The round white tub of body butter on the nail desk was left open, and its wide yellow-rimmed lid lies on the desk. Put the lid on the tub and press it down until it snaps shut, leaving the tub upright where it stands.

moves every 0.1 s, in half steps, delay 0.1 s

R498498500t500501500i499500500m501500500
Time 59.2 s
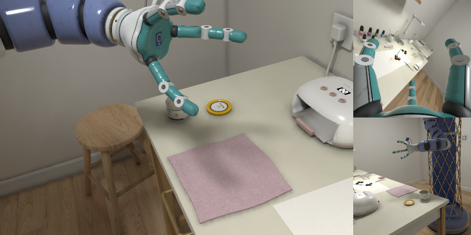C536 R504551354580507440441489420142t500418647i571541647m429541647e392546359

R499502508506498500500t500512500i490494500m510494500
R500508520514496503500
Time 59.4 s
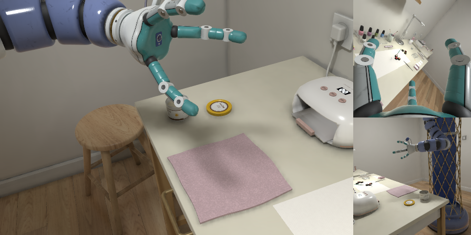C536 R504551354580507440441489420142t500419647i570541647m430541647e392546359

R501516536527490508500t500511499i491495499m509495499
R504522550541486513500t500507499i491495499m509495499
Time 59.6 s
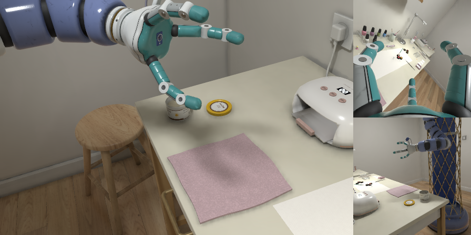C536 R504552356580511442442492419126t500429647i561535647m439535647e392545360

R505526559549486516500t500506500i490495500m510495500
R505530563553486520500t500505500i491494500m509494500
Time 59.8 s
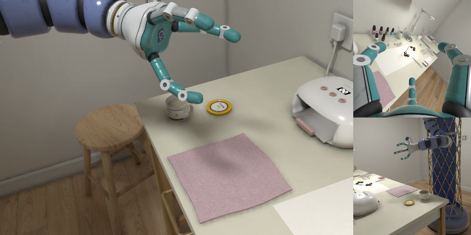C536 R505555361582522447446500416116t500433646i557533646m443533646e390541363

R507532563552488522500t500506500i495497500m505497500e494432532
R509532565554488524500t500507500i497498500m503498500e506444525
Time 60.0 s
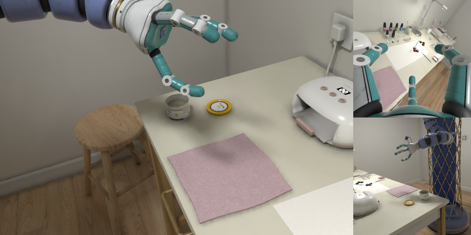C536 R506558367582535455449510415105t500437647i551530647m449530647e389535366

R509534569554490524500t500499500i495497500m505497500e518458521
R510538579554492526500t500508501i482490499m518490499e529466520
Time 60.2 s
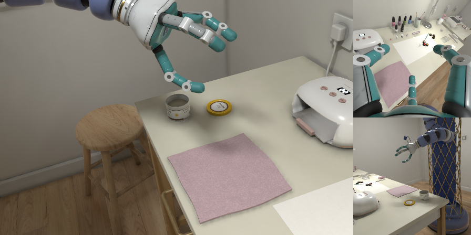C536 R507561372580547464450520416100t500441646i550529647m450529647e390530369

R512542583552496528500t500503500i499500500m501500500e543480519
R513546589552498528500t500510500i494496500m506496500e553488520
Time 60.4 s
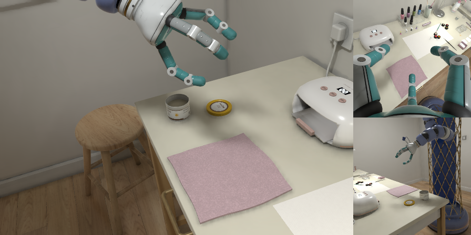C536 R508565380577559474450530419086t500442647i541524646m459524646e392527371

R512550599550500526500t500499499i509505500m491505500e557500518
R514552605550502522500t500498500e557498520
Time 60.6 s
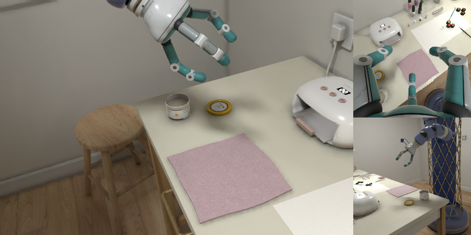C536 R509570388571568484447537424085t500447647i542524647m458524647e396526372

R514556609547502518500
R514558607545504512500
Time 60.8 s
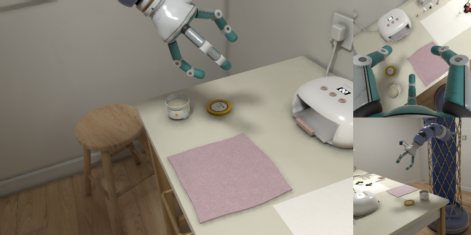C536 R510575398567574493443545431094t500444647i547527647m453527647e401526374

R512562607544504507500
R512564603544506505500
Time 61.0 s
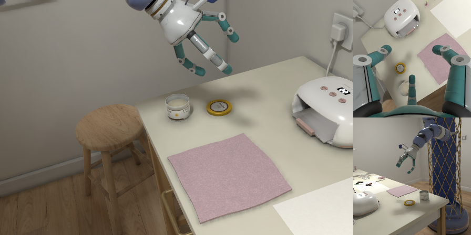C536 R512581408564576502441551438096t500443647i548528646m452528646e406526376

R508572599544504507500
R509574591541504509500
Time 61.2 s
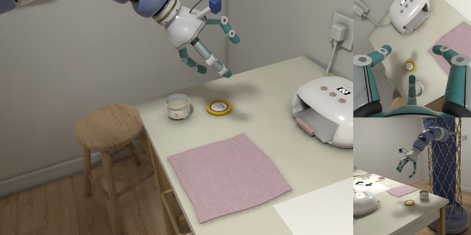C536 R514586417564577509439557446097t500443647i549528646m451528646e409528377

R506578579539504511500
R505574567533502511500
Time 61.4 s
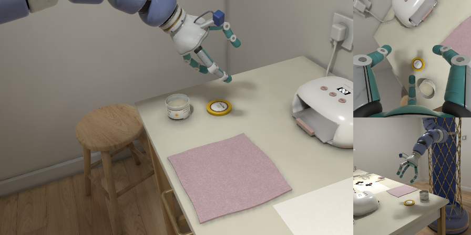C536 R515593425562577517436562454097t500443647i549528646m451528646e414530378

R502568550527502510500
R501558540519500508500
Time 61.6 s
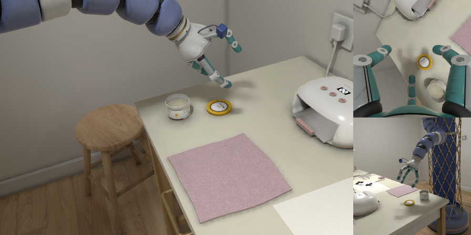C536 R515600432560577524434564461097t500443647i549528646m451528646e418532378

R500546526511500507500
R498536520
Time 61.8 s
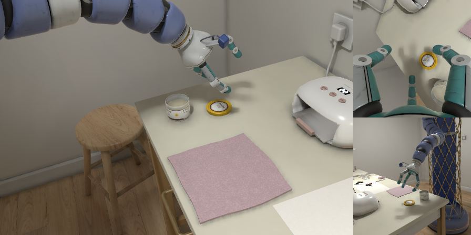C536 R516605435558577527432564464097t500443647i549528646m451528646e422535377

R499522512504498502500
hold
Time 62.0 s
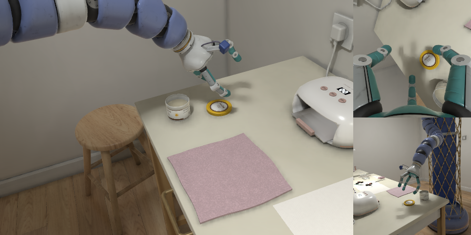C536 R516608437557577528431564465097t500443647i549528646m451528646e424536377

hold
R496500500
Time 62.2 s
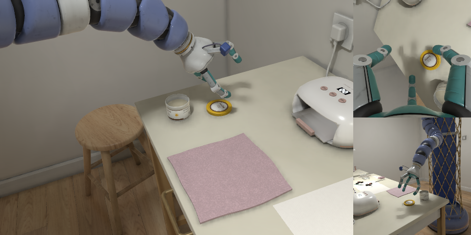C536 R516609437557577529431564465097t500443647i549528646m451528646e425537376

hold
hold
hold
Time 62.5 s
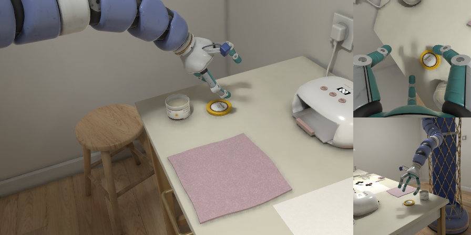C536 R516609437557577529431564465097t500443647i549528646m451528646e425537376

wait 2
R496496500
hold
R496496500
hold
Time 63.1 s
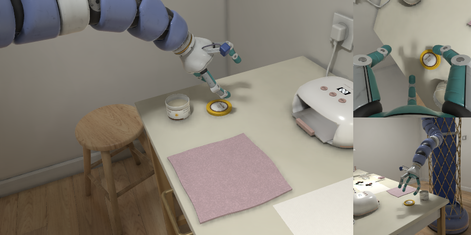C536 R516609437557577529431564465097t500443647i549528646m451528646e425537376

hold
R496512500
R498528500
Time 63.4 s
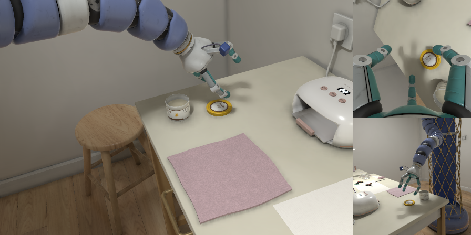C536 R516609437557577529431564465097t500443647i549528646m451528646e425537376

R498546500
R500556500
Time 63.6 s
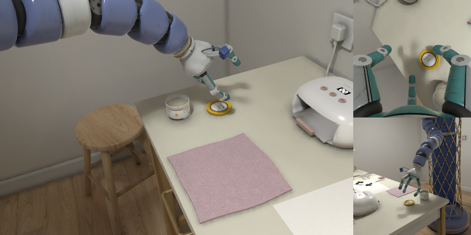C536 R515612437557577529431564465097t500443647i549528646m451528646e425538376

R498556500
R496552498
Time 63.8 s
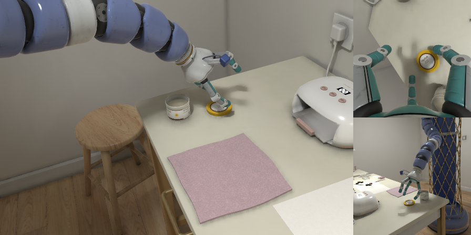C536 R516617437557577528432564465097t500443647i549528646m451528646e428541375

R496542498
R498528498
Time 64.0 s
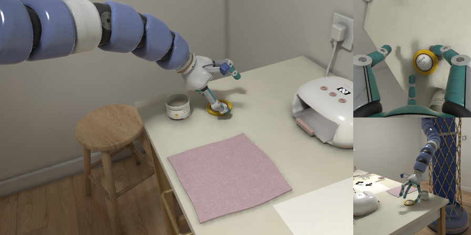C536 R515622437557577529432564465097t500443647i549528646m451528646e430543374

R498518498
R498510500t500507500i494497500m505497500
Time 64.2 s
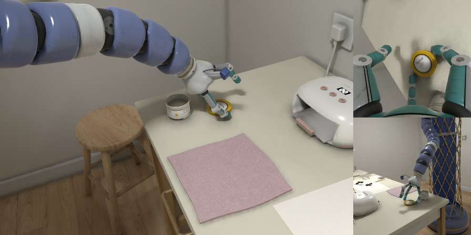C536 R516624437557577529432564465097t500443647i549528646m451528646e431545373

R498504500t500513500i489494500m511494500
R498504500i489494500m511494500
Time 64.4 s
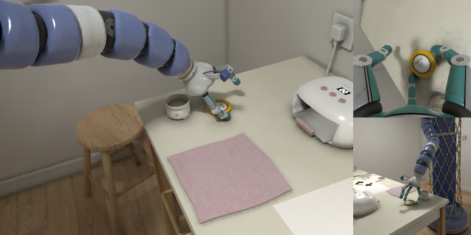C536 R516625437557577529432564465091t500447647i547526646m453526646e432545373

Rt500511500i489494500m511494500
R498500500t500499500i498499500m502500500
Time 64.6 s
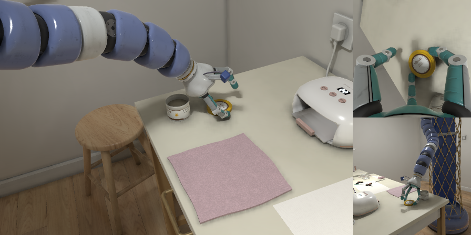C536 R516626437557577529431564465077t500455647i542523647m458523647e432546373

R498500500m502501500
R498500500
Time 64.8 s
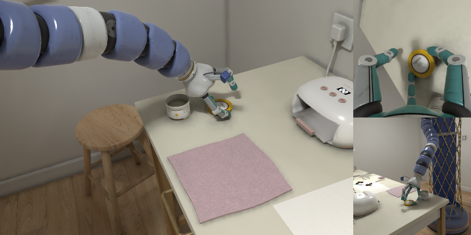C536 R516626437557577529431564465076t500456647i542522647m458522647e432546373

hold
R498498500
R498492500
R498484500
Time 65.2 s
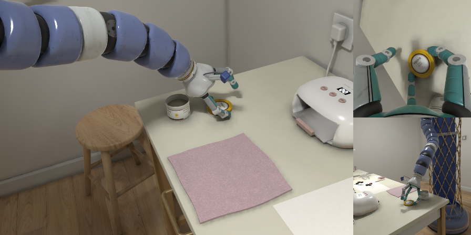C536 R516626437557577529431564465078t500453647i542522647m458522647e432546373

R498472500
R498462498
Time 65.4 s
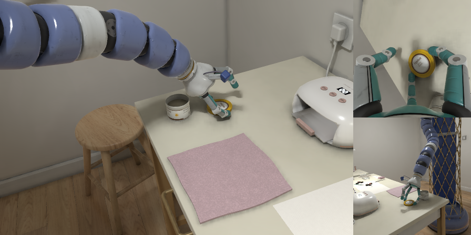C536 R516625437557577529431564465079t500453647i542522647m458523647e432545373

R498452498
R498442498500498498500
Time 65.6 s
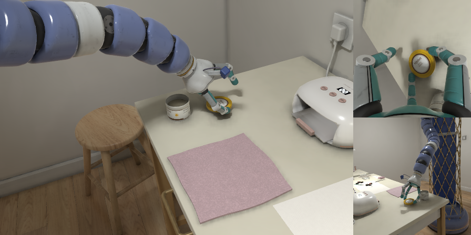C536 R515622437557577529431564465079t500453647i542523647m458523647e430544373

R492432495500494498500
R481430490500490498500
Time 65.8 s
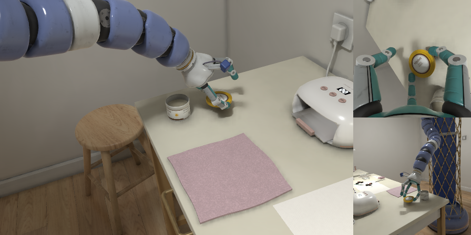C536 R516617437557577530432564465079t500453647i542523647m458523647e428541375

R467436485500488500500
R458450477500488500500
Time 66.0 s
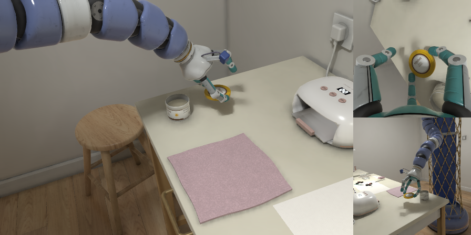C536 R514612437556577531433564463079t500453647i542523647m458523647e424538376

R452472474498490498500
R456486476498492498500e449500488
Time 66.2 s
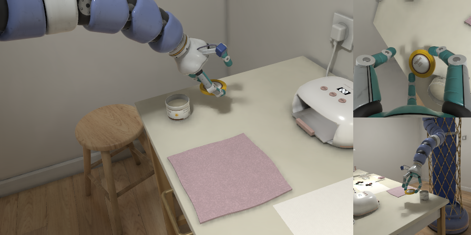C536 R511607435554577534434564460079t500453647i542523647m458523647e419534376

R461496481498494498500e459514483
R475494488e473516484
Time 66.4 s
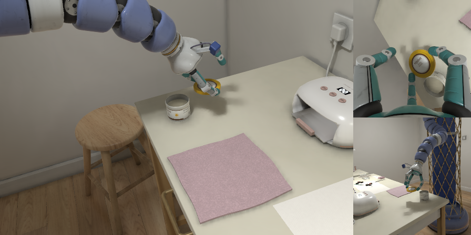C536 R507606433553577535435564458079t500453647i542523647m458523647e414533375

R483496493
hold
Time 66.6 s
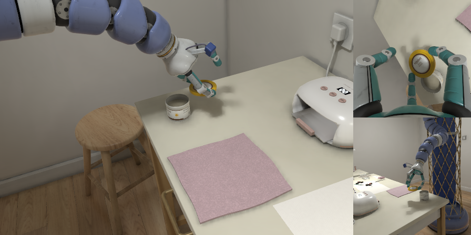C536 R505605432553577536436564457079t500453647i542523647m458523647e411534374

R496498498500500500500
hold
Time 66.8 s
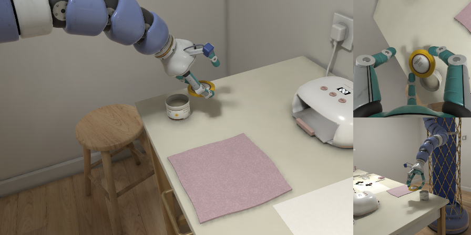C536 R504605431553577536436564457079t500453647i542523647m458523647e410535373

hold
R498496500
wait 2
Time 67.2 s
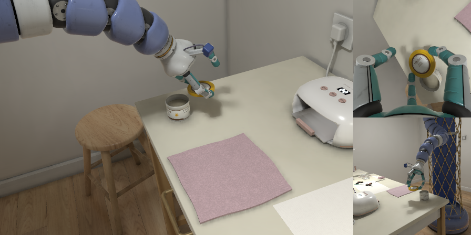C536 R504605431553577536436564457079t500453647i542523647m458523647e410535373

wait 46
R494498500
R482500503
R463502505500498498500
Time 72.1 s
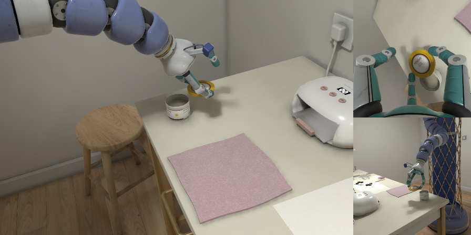C536 R504605431553577536436564457079t500453647i542523647m458523647e410535373

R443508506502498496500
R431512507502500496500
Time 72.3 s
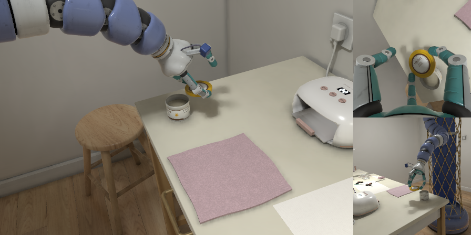C536 R501605432553577536436564457079t500453647i542523647m458523647e408534373

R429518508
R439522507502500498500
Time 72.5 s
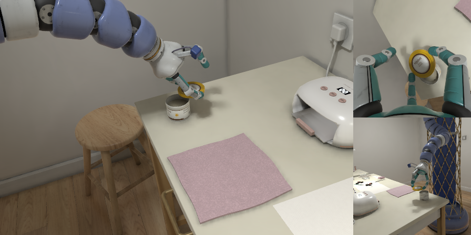C536 R496606432554576537437565457079t500453647i542523647m458523647e403534372

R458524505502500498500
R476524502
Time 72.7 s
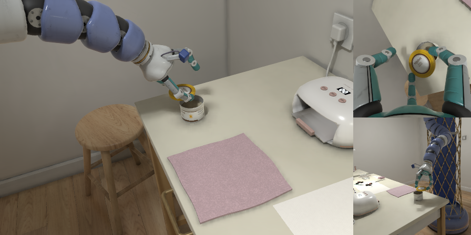C536 R490608433554575537438566458079t500453647i542523647m458523647e399535372

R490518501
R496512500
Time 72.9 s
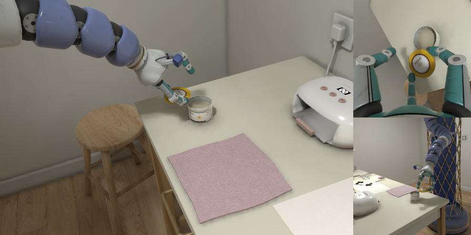C536 R488611434555575537438566458079t500453647i542523647m458523647e397536371

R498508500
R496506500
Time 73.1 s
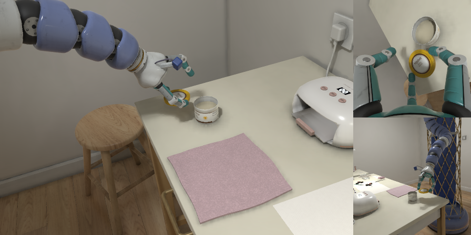C536 R487612434555575537438566458079t500453647i542523647m458523647e398537371

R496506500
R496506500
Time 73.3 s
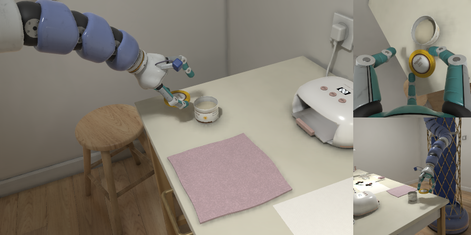C536 R487613434555575537438566458079t500453647i542523647m458523647e398537371

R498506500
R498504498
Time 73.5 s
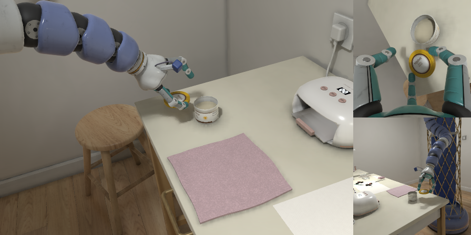C536 R487614434555575538438566458079t500453647i542523647m458523647e398538371

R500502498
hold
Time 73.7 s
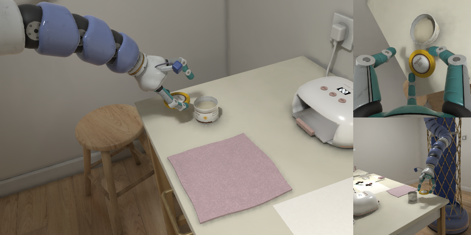C536 R487614434555575538438566458079t500453647i542523647m458523647e398538371

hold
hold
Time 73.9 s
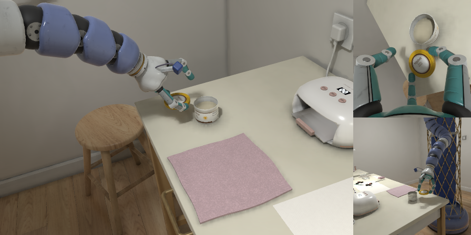C536 R487615434555575538438566458079t500453647i542523647m458523647e398538371

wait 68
R498490500
R498480498
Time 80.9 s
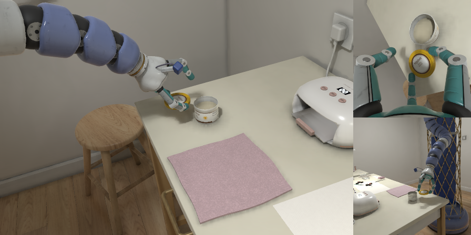C536 R487615434555575538438566458079t500453647i542523647m458523647e398538370

R504468496
R513460493e502490500
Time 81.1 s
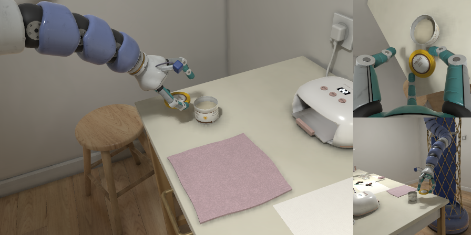C536 R488613434555575538438566458079t500453647i542523647m458523647e398537371

R533460491e518496499
R553466484e534504497
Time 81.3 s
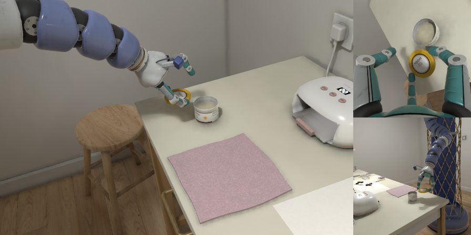C536 R488610433554575538438566458079t500453647i542523647m458523647e398536371

R568482477
R570498475
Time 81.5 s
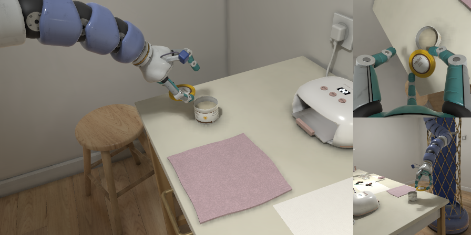C536 R493607432555575538438566458079t500453647i542523647m458523647e400536371

R560512479
R545520483
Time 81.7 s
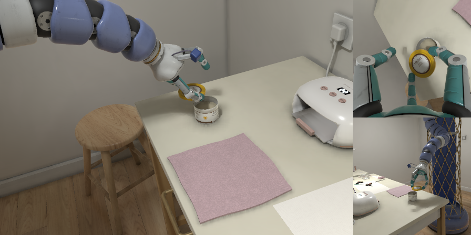C536 R499607430555575538438566458079t500453647i542523647m458523647e405537370

R527522490
R512520495
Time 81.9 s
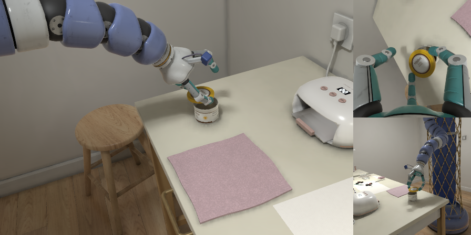C536 R504609428555575537438566458079t500453647i542523647m458523647e409539369

R504516496
R500510498
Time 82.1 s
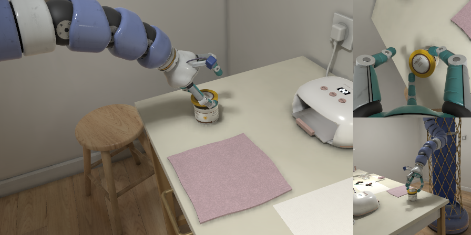C536 R505611428554575537438566458079t500453647i542523647m458523647e411541369

R498508500
R498506500
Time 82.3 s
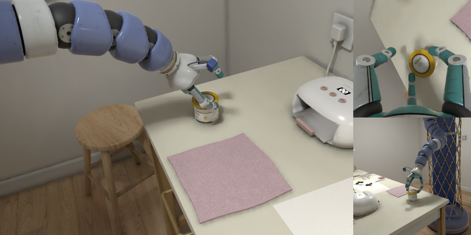C536 R506612428555575537438566458079t500453647i542523647m458523647e412541369

R498506500
R498506500
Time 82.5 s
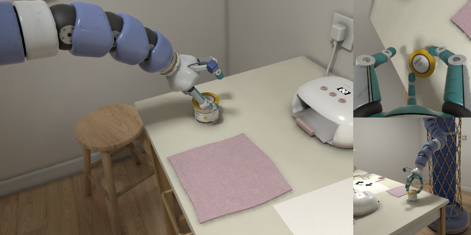C536 R506613428555575537438566458079t500453647i542523647m458523647e412542368

R496506500
R496506500
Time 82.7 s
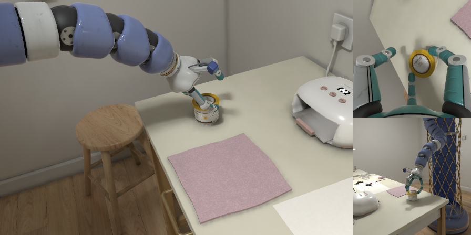C536 R506614428555575537438566458079t500453647i542523647m458523647e412542368

hold
hold
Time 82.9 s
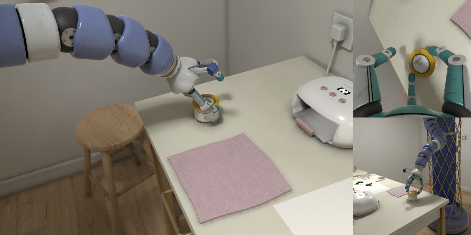C536 R506614428555575538438566458079t500453647i542523647m458523647e413543368

hold
hold
hold
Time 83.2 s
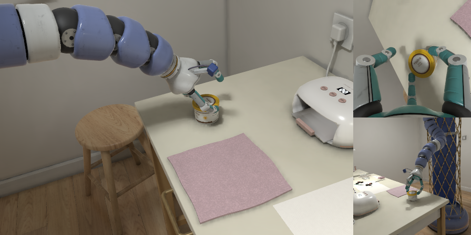C536 R506615428555575538438566458079t500453647i542522647m458523647e413543368

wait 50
Rt500499500i498501500m501501500
Rt500496500i501503500m498502500
Rt500494500i503504500m496503500
Rt500494500i504504500m496503500
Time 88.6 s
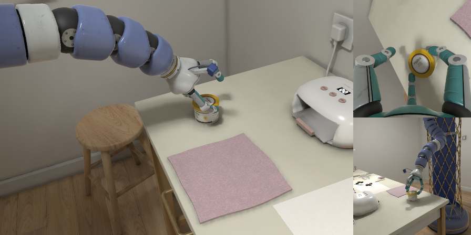C536 R506615428555575538438566458082t500451647i543523647m457524647e413543368

Ri503503500
hold
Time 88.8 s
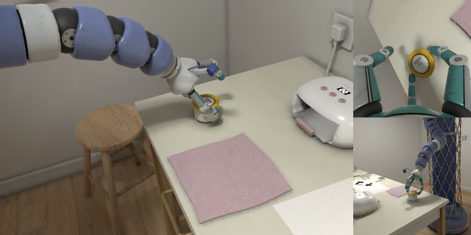C536 R506615428555575538438566458089t500447647i545526647m455526647e413543368

R498490498m499501500
R498482498
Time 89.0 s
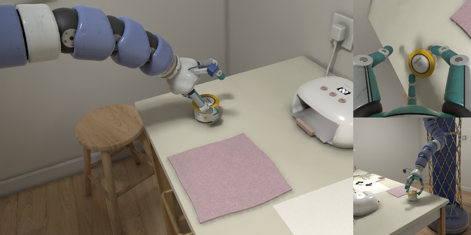C536 R506615428555575538438566458090t500446647i546527647m454526647e413543368

R498476498
R498476500t500503500i497498500m503498500
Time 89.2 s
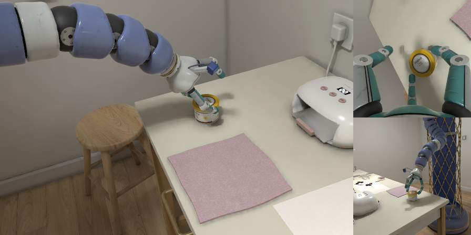C536 R506613428554575538438566458091t500446647i546527647m454526647e412542368

R498482500t500512500i490494500m510494500
R498488500i490494500m510494500
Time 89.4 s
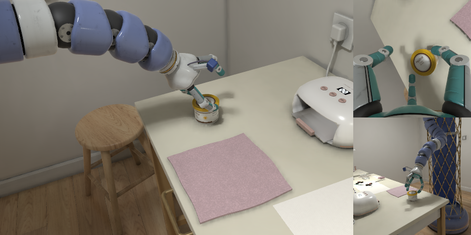C536 R506611428554575538438566458088t500448647i545526647m455526647e412541369

R496494498t500512500i490494500m510494500
R494498498t500502500i497498500m503499500
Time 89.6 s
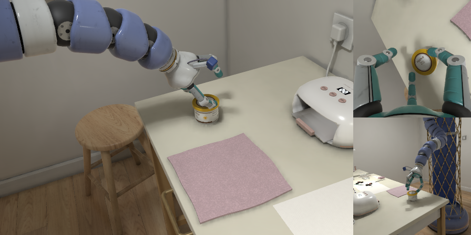C536 R506611428554575538438566458071t500457647i538522647m462522647e412541369

R494502498t500510498i487493497m513493497
R496504498t500505500i496498500m505498500
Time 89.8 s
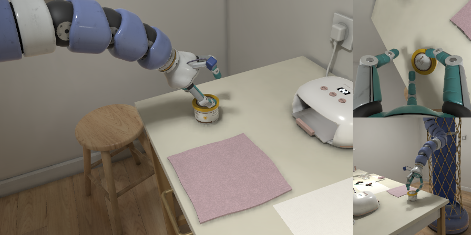C536 R505611428554575538438566458065t500459647i535520647m465520647e411541369

R498506498t500505499i495497499m505497499
R498506498t500513497i486492496m514492496
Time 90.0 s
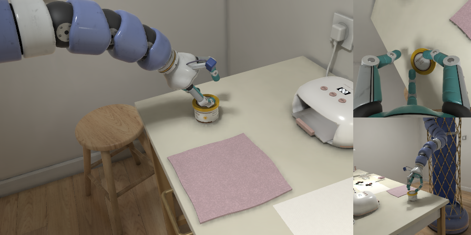C536 R505612428555575538438566458053t500465646i530517646m471517646e411541369

R496506498t500499500i501500501m499500501
R496508498t500497501
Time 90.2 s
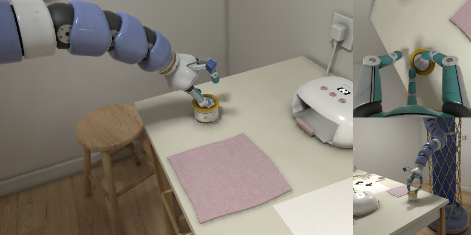C536 R505612428555575538438566458040t500471645i524514644m476514644e411541368

R496508500
R496510500
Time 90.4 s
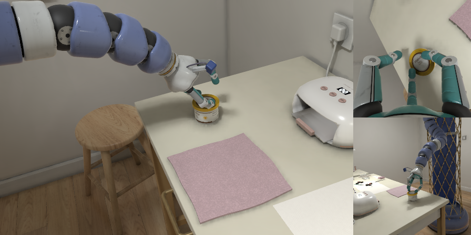C536 R505613428555575538438566458050t500466646i528516646m472516646e411542368

R494510498i502502500m497502500
R494512498
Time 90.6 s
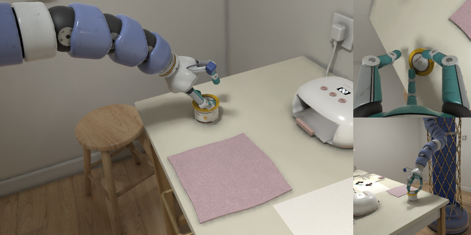C536 R505614428555575538438566458051t500465647i529515646m471515646e411542368

R494512500i503505501m497504501
R494510500m497506501
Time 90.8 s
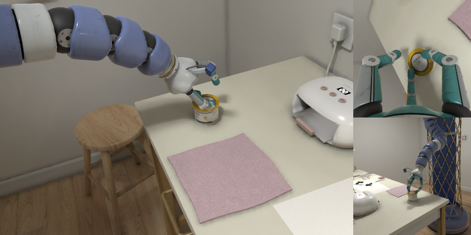C536 R505614427555575538438567458050t500465647i529513645m471513645e411542368

Ri504508502m496507502
R496510500i504509502m496509502
Ri505510502
Ri505511503m495511503
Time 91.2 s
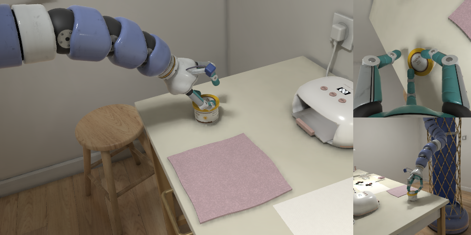C536 R505614427555574538438567458050t500465647i529513645m471513645e411543368

Ri506512503m495511503
Ri506512503m495512503
Ri507513503m494512503
Ri507513503m494513502
R496508502i508514503
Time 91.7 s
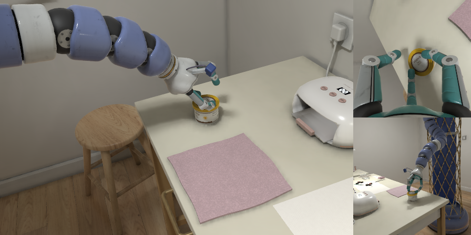C536 R505614427555574538438567459051t500465647i529514646m471515646e411543368

R498504502m493514502
R500498504i509514502
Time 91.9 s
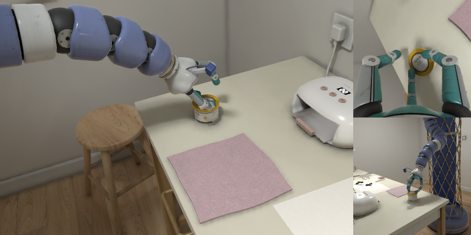C536 R505614427555574538438567459051t500465647i529515646m471516646e411543368

R500494504i509514502m492513502
R500490502
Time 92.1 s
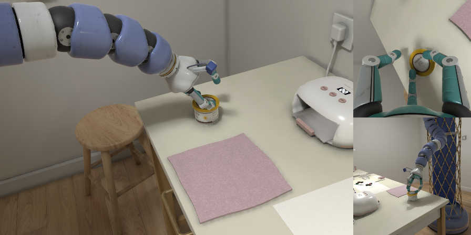C536 R506613428555575538438567459054t500465647i529519647m471519646e412542368

R498486502i508510502
R496474500i507507501
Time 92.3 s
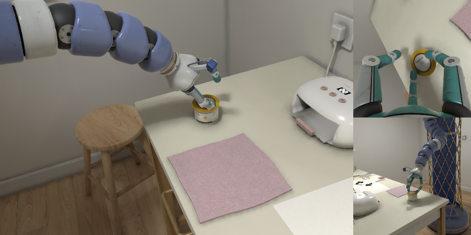C536 R506612428555575538438566458061t500465647i532523647m468524647e412542369

R492462497t500495500i509507500m493506500
R487444491t500483500i514505498m487503499
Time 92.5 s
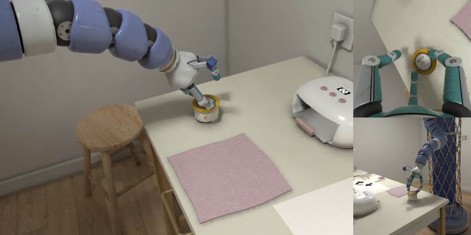C536 R505610428554575538438566458069t500465647i537528648m464528648e411541369

R477434484t500480500i512501498m487501498
R464430479i508498499m491499499
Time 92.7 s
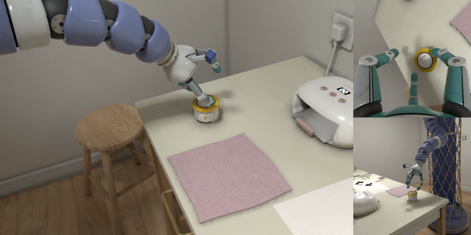C536 R505605427555575538438567458085t500455647i544531648m457530648e410538369

R456430470m496498499
R450438468i500498500e441466489
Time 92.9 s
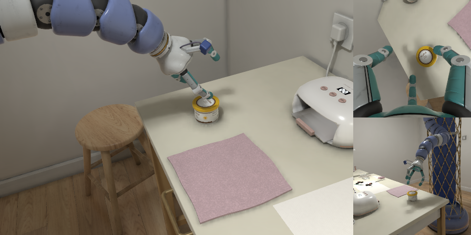C536 R502599425554575538438567458096t500445647i549529647m452529647e405535370

R454446466e448486478
R458460475e458504471
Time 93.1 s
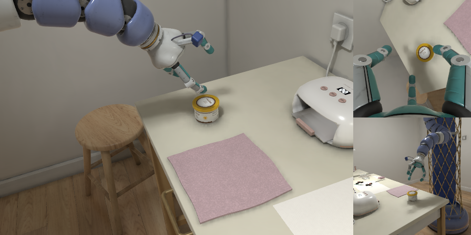C536 R498593423554575538438567458097t500444647i549528647m451528646e400531369

R468466479e472514470
R479478488e486514479
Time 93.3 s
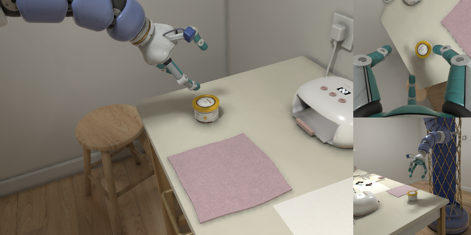C536 R494590420554575538438566458097t500444647i549528647m451528646e396531366

hold
hold
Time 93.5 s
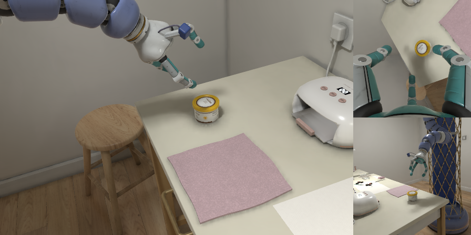C536 R493588419554575538438566458097t500444647i549528647m451528646e394532364

hold
hold
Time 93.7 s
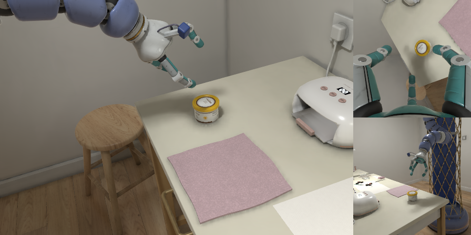C536 R493588419554575538438566458097t500444647i549528647m451528646e394532364

hold
hold
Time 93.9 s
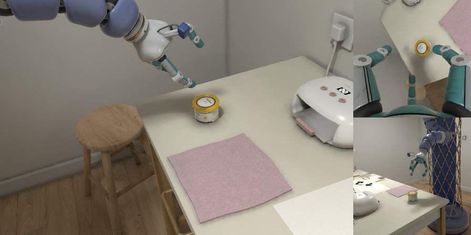C536 R493588419555575538438566458097t500444647i549528647m451528646e394532364

hold
hold
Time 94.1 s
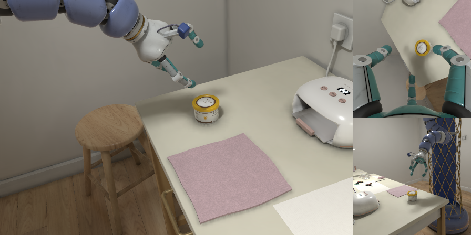C536 R493588419555575538438566458097t500444647i549528647m451528646e394532364

hold
hold
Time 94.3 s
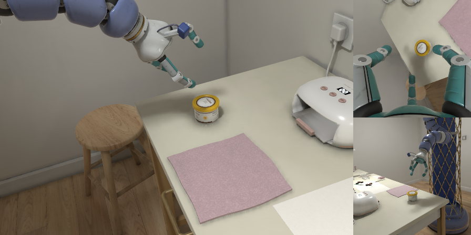C536 R493588419555575538438566458097t500444647i549528647m451528646e394532364

hold
hold
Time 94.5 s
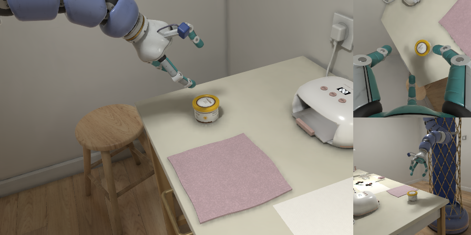C536 R493588419555575538438566458097t500444647i549528647m451528646e394532364

done
